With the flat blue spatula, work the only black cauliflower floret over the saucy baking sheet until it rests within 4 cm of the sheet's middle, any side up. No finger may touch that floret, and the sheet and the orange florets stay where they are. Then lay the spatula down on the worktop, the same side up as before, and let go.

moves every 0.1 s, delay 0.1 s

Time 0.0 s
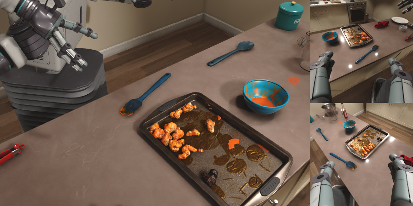C542 R452593409574567497494502400126t500425646i512574647m488574647e345616380 L496599511518554417402503481126t500575645i512426647m488426647e478639619

R499499501 L499499501
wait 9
R504502503503501500500t500506500i500494500m500494500
R510508505507503500500t500512500i500489500m500489500
R518516508511505501500t500511500i500489500m500489500
R526521511516507501500t500509499i500490499m500490499
R535528514521509501500t500507500i500489500m500489500
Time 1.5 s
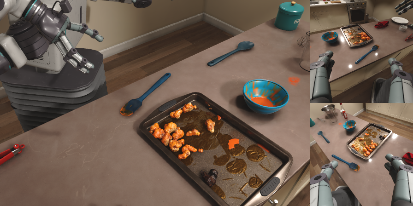C542 R458599411574568501488514402108t500437646i512562647m488562647e346613379 L495599511518554417402503481126t500575645i512426647m488426647e478639619

R540533515524510502500t500506500i500489500m500489500
R541535516525511503500t500506500i500488500m500488500
R540534516525512504500t500506500i500489498m500489498e530491484
R534531516523513506500t500507500i500489493m500489493
R527528515521513508500t500508500i500488487m500488487
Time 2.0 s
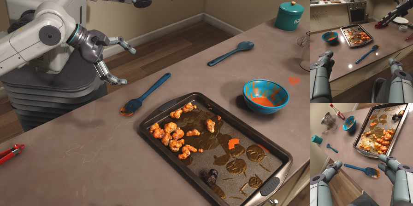C542 R479617419571568517467553422081t500446646i512545646m488545646e359608372 L496599511518554418402503481126t500575645i512426647m488426647e478639619

R518524516518515510500t500509498i500488486m500488486
R510521516515517513500t500509494i500489491m500489491
R504517516513518515500t500509491i500496496m500496496
R501517516512519516500t500510488i500497499m500497499
R500517517511520516500t500511489i500498499m500498499
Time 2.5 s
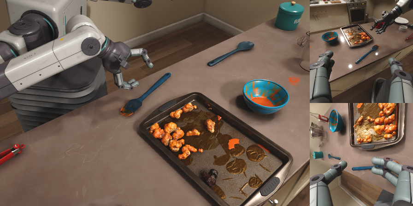C542 R487630427559578519434561455051t500461639i512529631m488529631e377606367 L495599511518554417402503481126t500575645i512426647m488426647e478639619

R500516516509521516500t500509493
R500516516508521515500t500504502i500495499m500495499
R500516516508522515500t500494504i500499500m500499500
R499517516507523515500t500499498
R500517516505523515500t500502496e542504502
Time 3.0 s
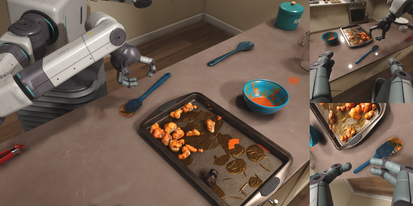C542 R487640436541590513409542496041t500467634i512526630m488526630e398609365 L496599511518554417402503481126t500575645i512426647m488426647e478639619

R499518517504523515500
R500518516503523514500t500503499
R500522515502524515500
R500523514500523515500
R500523513498519515500
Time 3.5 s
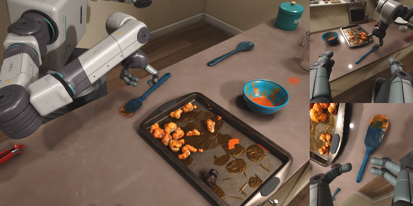C542 R487652443519598505409515538038t500472629i512526630m488526630e419612369 L496599511518554417402503481126t500575645i512426647m488426647e478639619

R500522511498516513500
R500517508498511509500
R499510504498507506500
R498504502
hold
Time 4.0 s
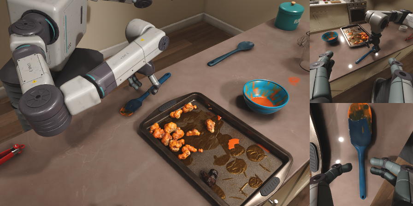C542 R486662447500600499418500558037t500472629i512526630m488526630e430615374 L496599512518554417402503481126t500575645i512426647m488426647e478639619

hold
hold
R500499500
R500500500
R499502501
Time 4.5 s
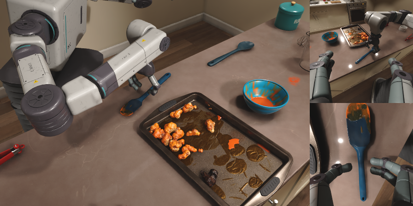C542 R487662447500600500418501558037t500472629i512526630m488526630e430615374 L496599512518554417402503481126t500575645i512426647m488426647e478639619

R499504501
R499505501
R499504501
R499504501
R499504501501500500500
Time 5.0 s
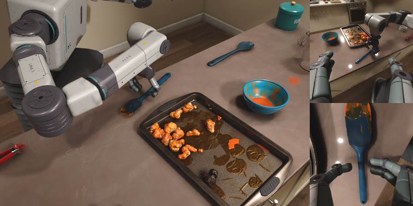C542 R487665448500600500418500558037t500472629i512526630m488526630e430616374 L496599511518554417402503481126t500575645i512426647m488426647e478639619

R499504501
R500504501
R500505501
R499504501
R499504501e502498501
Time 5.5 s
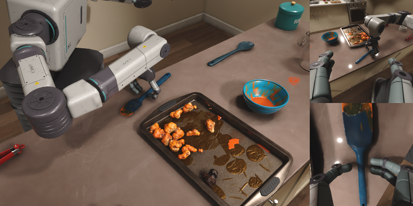C542 R487668448500600501418500558037t500472629i512526630m488526630e430617374 L496599511518554417402503481126t500575645i512426647m488426647e478639619

R499504501
R499504500
R499505500
R499498500
R499498500i500501501m500501501
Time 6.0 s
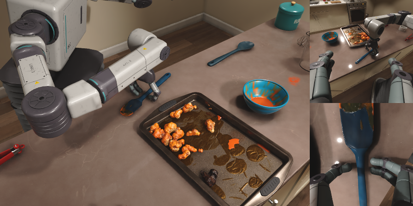C542 R487670448500600501418500558037t500472629i512526630m488526630e429617374 L495598512518554417402503481126t500575645i512426647m488426647e478639619

hold
hold
hold
hold
Rt500503500i500497500m500497500
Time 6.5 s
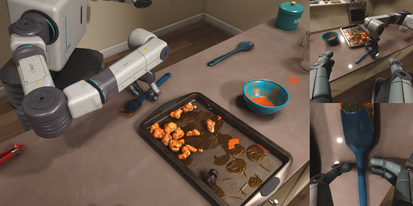C542 R487669448500600501418500558038t500472629i512527630m488527630e429617374 L496599511518554417402503481126t500575645i512426647m488426647e478639619

Rt500505500i500495500m500495500
R499500501
Rt500503500i500495500m500495500
Rt500502500i500495500m500495500
Rt500502500m500495500
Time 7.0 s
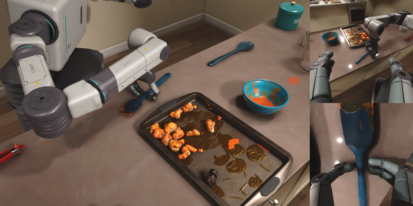C542 R487669448500600500418500558028t500477629i512521630m488521630e429617374 L496599512518554417402503481126t500575645i512426647m488426647e478639619

Rt500503500i500496500m500495500
Rt500503500i500496500m500495500
Rt500504500i500496500m500495500
Rt500504500i500496500m500495500
Rt500504500i500496500m500495500
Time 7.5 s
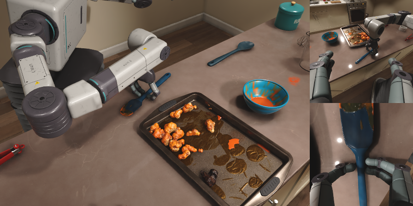C542 R487670448500600500418500558017t500481629i512515630m488514630e430617374 L496599512518554417402503481126t500575645i512426647m488426647e478639619

Rt500499500i500496500m500500501
Ri500496500m500501500
Ri500496500
Rt500504499i500499500m500498499
Rt500508497i500498498m500494498
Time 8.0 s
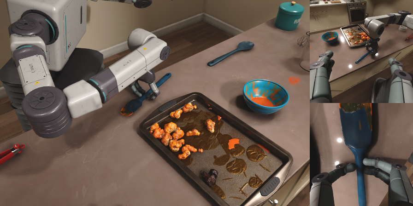C542 R487669448500600501418500558015t500480629i512511630m488513630e430617374 L496599512518554417402503481126t500575645i512426647m488426647e478639619

Rt500512494i500495496m500491496
Rt500510495i500494496
Rt500511495i500492496
hold
hold
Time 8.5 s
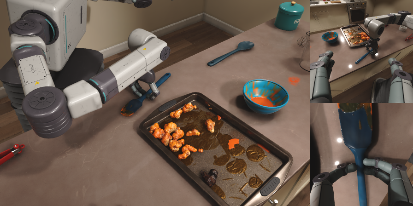C542 R487670448500600501418500558012t500483629i512512630m488512630e429617374 L496599511518554417402503481126t500575645i512426647m488426647e478639619

R500494499t500510495m500491496
R501489497500500499500
R504480495502501498500
R507472492503501497500
R513465485505502495500
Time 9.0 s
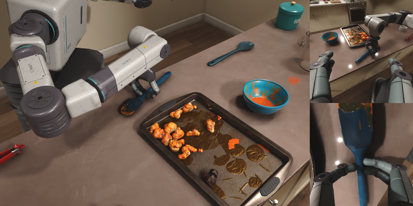C542 R489664446502600502419500558012t500483629i512512630m488512631e428615373 L496599512518554417402503481126t500575645i512426647m488426647e478639619

R517464478508502493500
R522464471511503491500
R526464466513503490500
R528467463514503490500
R529470460514504489500
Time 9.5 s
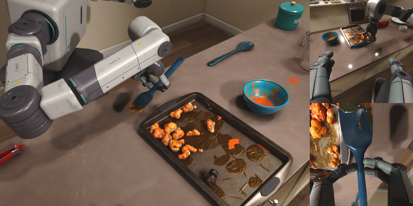C542 R501645432517596520422501562012t500483629i512512630m488512631e415612368 L495599511518554417402503481126t500575645i512426647m488426647e478639619

R529473456514505487500
R528476455514504486500
R527479453515504486500
R526482452515504486500
R525483451514505486500
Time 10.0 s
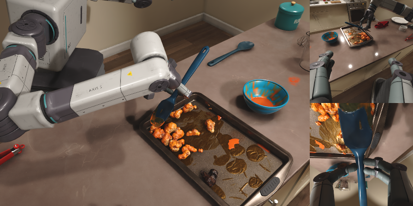C542 R517632408540581543427500568012t500483629i512512630m488512631e404612366 L496599511518554417402503481126t500575645i512426647m488426647e478639619

R524484450514505485500
R523485451514504485500
R522488450514504485500e505504501
R520493451513505485500
R518498455512505486500
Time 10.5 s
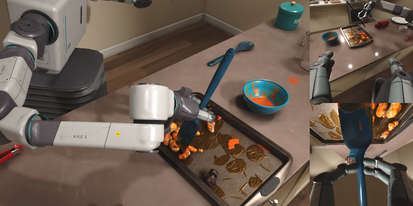C542 R531625381562553557432500574012t500483629i512512630m488512631e404614366 L496599511518554417402503481126t500575645i512426647m488426647e478639619

R514504463510503488500
R510507472508502491500
R506508481505502494500
R503505489503502496500
R501500496
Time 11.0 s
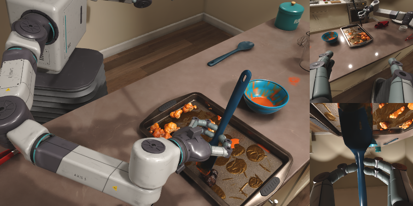C542 R538628364572533561436500577012t500483629i512512630m488512631e409619367 L496599511518554417402503481126t500575645i512426647m488426647e478639620

hold
R499498502500500499500
hold
hold
hold
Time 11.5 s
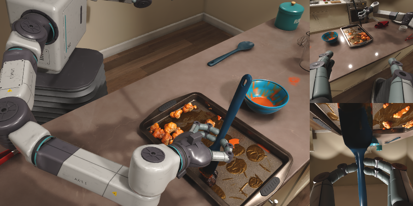C542 R538629363573531560436500577012t500483629i512512630m488512631e409619367 L496599511518554417402503481126t500575645i512426647m488426647e478639620

hold
R498497503m500490494
R498496504
R498496503
hold
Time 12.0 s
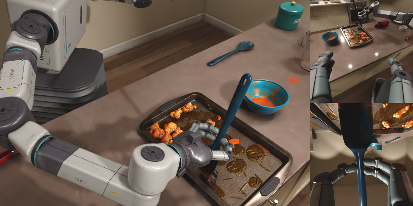C542 R538628363573531560436500577012t500483629i512512630m488512631e408619367 L496599511518554417402503481126t500575645i512426647m488426647e478639620

hold
hold
R499500501
R499502501
R499505501
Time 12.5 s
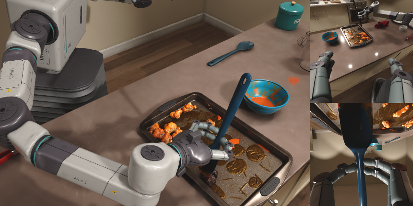C542 R538628363573531560436500577012t500483629i512512630m488512631e408619367 L496599511518554417402503481126t500575645i512426647m488426647e478639620

R499508501
R500511502
R501512502
R502511504499499500500
R503509507497497500500
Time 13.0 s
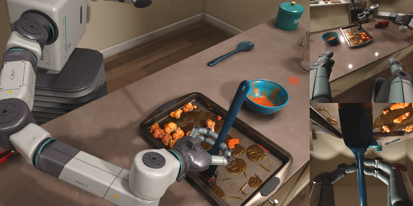C542 R538635363573531561436500577012t500483629i512512630m488512631e409621368 L496599511518554417402503481126t500575645i512426647m488426647e478639620

R503507512494494500500
R503506515491490499500
R501505519489484498500
R499504520488479498500
R496503519489476497500
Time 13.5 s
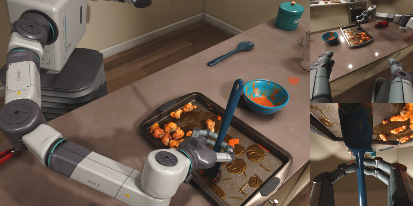C542 R540640371561539569423512562012t500483629i512512630m488512631e419623371 L496599511518554417402503481126t500575645i512426647m488426647e478639620

R494501518491476496500
R493500516493477496500
R494500515495479497500
R496500516497482498500
R498499518498485499500
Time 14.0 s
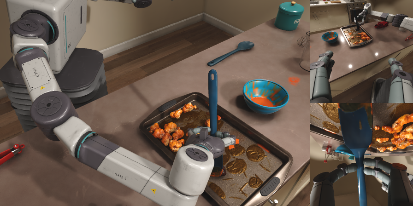C542 R537642379532546583406524523012t500483629i512512630m488512631e438621379 L496599511518554417402503481126t500575645i512426647m488426647e478639620

R500498520499490500500
R501498520500494501500
R501498520500496502500
R502497520500497502500
R503497521500498502500
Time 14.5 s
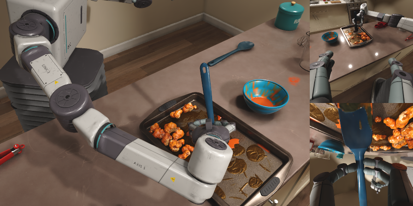C542 R538642389518547586403522508012t500483629i512512630m488512631e443621383 L496599511518554417402503481126t500575645i512426647m488426647e478639619

R503497521501498502500
R503498519501499502500
R502498516500500502500
R501498513500500502500
R500497508
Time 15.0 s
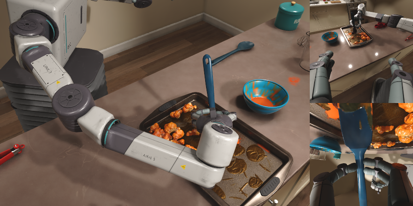C542 R540641398514547587402519506012t500483629i512512630m488512631e444622383 L496599511518554417402503481126t500575645i512426647m488426647e478639619

R499498505
Rt500509496
hold
hold
hold
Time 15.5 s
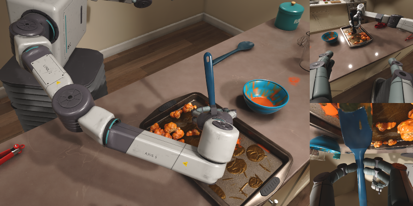C542 R540641399514547587402518506012t500483629i512512630m488512631e444622383 L496599511518554417402503481126t500575645i512426647m488426647e478639619

hold
hold
hold
R500495501
R501492500500502501500
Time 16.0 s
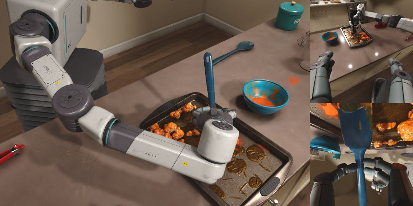C542 R540641399514547587402518506012t500483629i512512630m488512631e444622383 L496599511518554417402503481126t500575645i512426647m488426647e478639619

R506487499501506504500
R511482497502510507500
R519479497502516509500
R524481498501521509500
R527485499501524507500
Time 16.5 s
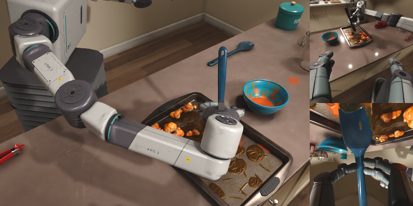C542 R548634397525547585403506525012t500483630i512512630m488512631e446618384 L496599511518554417402503481126t500575645i512426647m488426647e478639619

R528489499501527506500
R527493498500528503500e484498488
R525495498500528500500
R523497498500528499500
R521498498500528499500
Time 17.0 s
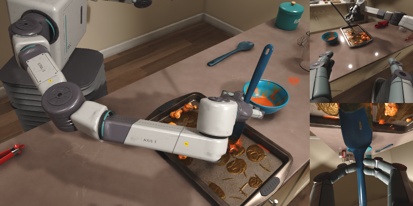C542 R564630395559549564427500568012t500483630i512512630m488512631e437618378 L496599511518554417402503481126t500575645i512426647m488426647e478639619

R520499498500529498500
R517500499500528498500
R512503500501525499500
R508507500501521498500
R504511500501515498500
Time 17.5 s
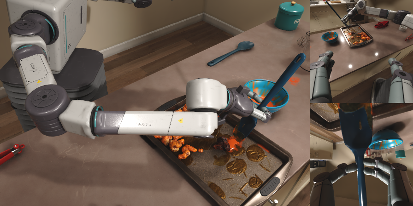C542 R574632393584547528469500595012t500483630i512512630m488512631e431615374 L496599511518554417402503481126t500575645i512426647m488426647e478639619

R500513500501509498500
R495514500500505499500
R491512500
R488507501500501500500
R485503502
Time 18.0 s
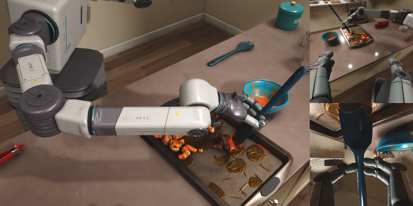C542 R573640392588545517481500598012t500483630i512512630m488512631e427615372 L496599511518554417402503481126t500575645i512426647m488426647e478639619

R484499502
R484498502
R485497501
R487498501
R491498502
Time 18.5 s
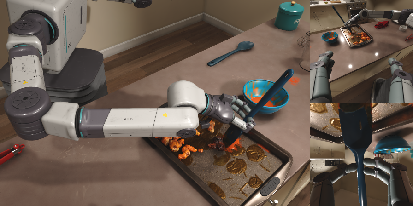C542 R565640392588545517482500598012t500483630i512512630m488512630e419614370 L496599511518554417402503481126t500575645i512426647m488426647e478639619

R494498502
hold
R498497501
hold
hold
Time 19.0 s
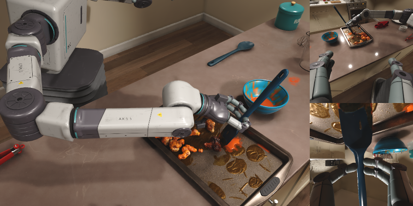C542 R563640392588545517481500598012t500483630i512512630m488512630e418614369 L496599511518554417402503481126t500575645i512426647m488426647e478639619

hold
R501496502
R502493502
R503486502499500501500
R501479504
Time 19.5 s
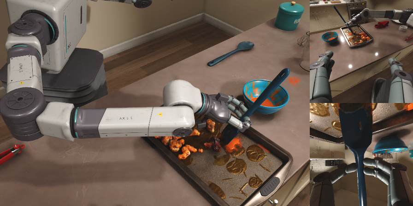C542 R564639392588545517481500598012t500483630i512512630m488512630e419613369 L496599511518554417402503481126t500575645i512426647m488426647e478639619

R495473509497499503500
R487473515494497506500
R476478524491496510500e500483500
R468488531489494513500e499483500
R463498536487492516500
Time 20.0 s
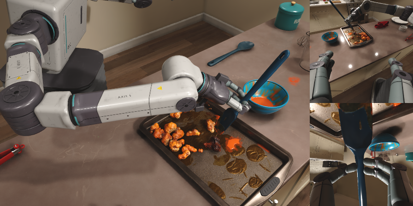C542 R557628400581557515476508597012t500483630i512512630m488512630e418606369 L496599511518554417402503481126t500575645i512426647m488426647e478639619

R460507538486491518500
R458513540486490519500
R456516540487489519500
R455517539488489519500
R454517537489488519500
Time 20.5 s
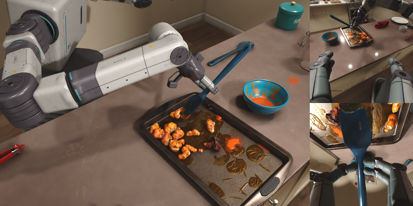C542 R535634420556582510455520587012t500483630i512512630m488512630e420602370 L496599511517554417402503481126t500575645i512426647m488426647e478639619

R453519535491488518500e512495505
R453521533492488518500e512495505
R452523531493488518500e511498504
R452526531494488517500e513501505
R454527528495488516500e513504505
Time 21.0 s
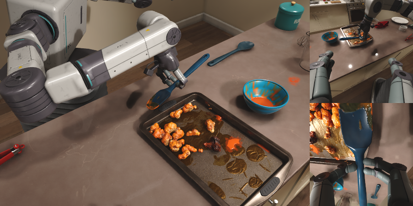C542 R509647437525597504432514572012t500483630i512512630m488512630e425601372 L496599511518554417402503481126t500575645i512426647m488426647e478639619

R456529524496489515500e512505505
R463529519497491512500e510506504
R471527515498494510500e510506504
R479525511499496507500
R489519506500497504500
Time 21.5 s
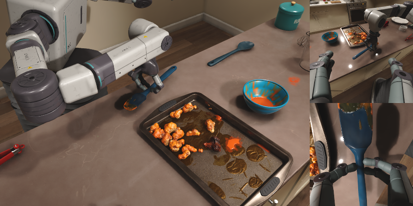C542 R489663447502600500419502559012t500483630i512512630m488512630e429604374 L496599512518554417402503481126t500575645i512426647m488426647e478639619

R493514503
R497508501
R499504500
R499502500
hold
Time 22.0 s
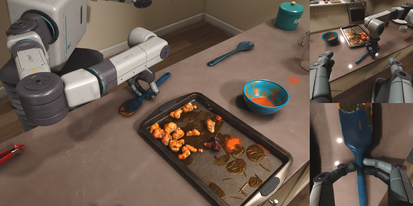C542 R487669448500600500418500558012t500483630i512512630m488512630e430606374 L496599511518554417402503481126t500575645i512426647m488426647e478639619

hold
hold
hold
hold
R500499500
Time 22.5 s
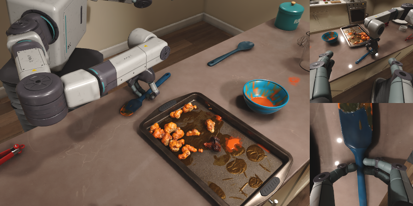C542 R487669448500600501418500558012t500483630i512512630m488512630e430606374 L496599511518554417402503481126t500575645i512426647m488426647e478639619

R500499499
hold
hold
hold
Rt500505498i500496498m500495497
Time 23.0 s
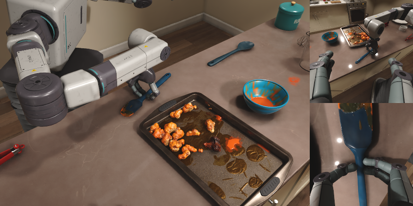C542 R487669448500600501418500558012t500483630i512512631m488512630e429606373 L496599511518554417402503481126t500575645i512426647m488426647e478639619

Rt500501500i500499500m500499500
Rt500499500i500501500m500501500
Rt500498500i500502500m500502500
Rt500497500i500503500m500502500
Rt500497500i500503500m500503500
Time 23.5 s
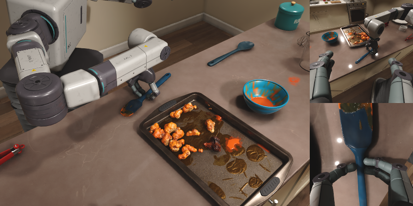C542 R487669448500600501418500558015t500481630i512513631m488514631e429606373 L496599512518554417402503481126t500575645i512426647m488426647e478639619

Rt500492500i500509500m500509500
Rt500487501i500514500m500514500
Rt500482503i500515500m500515500
Rt500484502i500511500
Rt500488502
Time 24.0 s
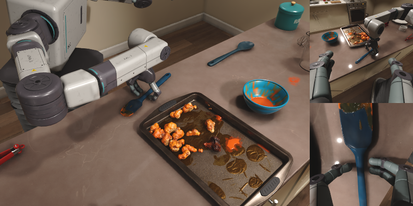C542 R487669448500600500418500558044t500467630i512528631m488528631e429605374 L496599512518554417402503481126t500575645i512426647m488426647e478639619

Rt500492501
hold
Rt500497502
R499499500t500499502
Rt500500502
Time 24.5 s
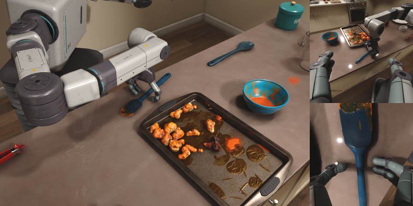C542 R487669448500600500418500558055t500460631i512532631m488532631e429605374 L496599512518554417402503481126t500575645i512426647m488426647e478639619

R499497500t500501502
R499493500t500502501
R500486500500500499500t500503501
R501478500500500498500t500505497
R504471501500500494500t500505497
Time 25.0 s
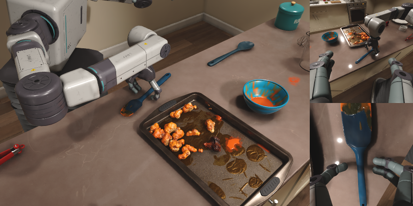C542 R487665448501600500418501558052t500463633i512532631m488532631e429604373 L496599511518554417402503481126t500575645i512426647m488426647e478639619

R508467501499500489500
R513465500499500483500
R518465500499500477500e487490495
R522466500499500473500e485490495
R523466500499500471500
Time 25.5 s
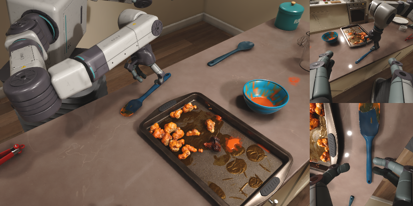C542 R495648448530595499422525557048t500467630i512532631m488532631e423599371 L496599511517554417402503481126t500575645i512426647m488426647e478639619

R522468500499500472500
R518474500499500476500
R515478500500500481500
R511484500500500487500
R505490501500500493500
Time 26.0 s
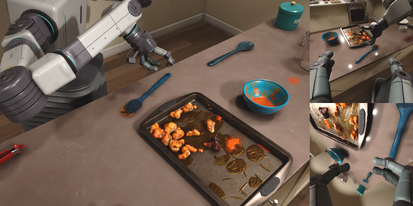C542 R507633448567574498440556557048t500467630i512532631m488532631e417599369 L496599512518554417402503481126t500575645i512426647m488426647e478639619

R501495501
R499498500500500499500
hold
hold
hold
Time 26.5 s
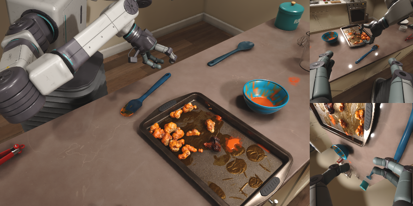C542 R508632448571571498443559557048t500467630i512532631m488532631e417599369 L496599511518554417402503481126t500575645i512426647m488426647e478639619

R499499501
R499500501
hold
hold
hold
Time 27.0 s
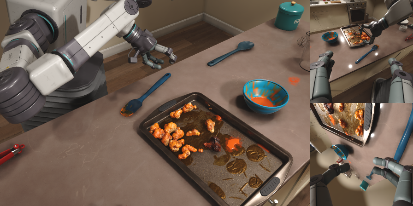C542 R508632448571571498443559557048t500467630i512532631m488532631e417599369 L496599511518554417402503481126t500575645i512426647m488426647e478639619

hold
hold
hold
hold
hold
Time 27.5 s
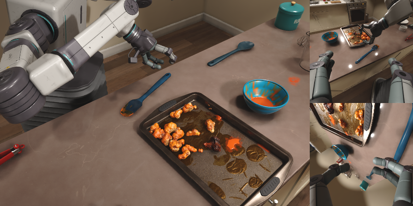C542 R508632448571571498443559557048t500467630i512532631m488532631e417599369 L496599511518554417402503481126t500575645i512426647m488426647e478639619

hold
hold
hold
hold
hold
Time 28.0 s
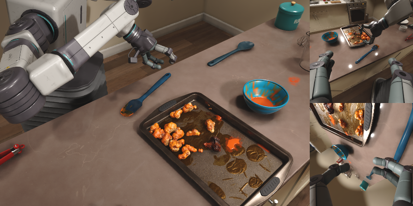C542 R508632448571571498443559557048t500467630i512532631m488532631e417599369 L496599511518554417402503481126t500575645i512426647m488426647e478639619

hold
hold
hold
hold
hold
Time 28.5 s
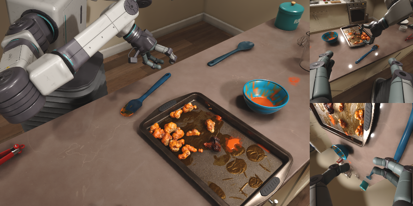C542 R508632448571571498443559557048t500467630i512532631m488532631e417599369 L496599511518554417402503481126t500575645i512426647m488426647e478639619

done
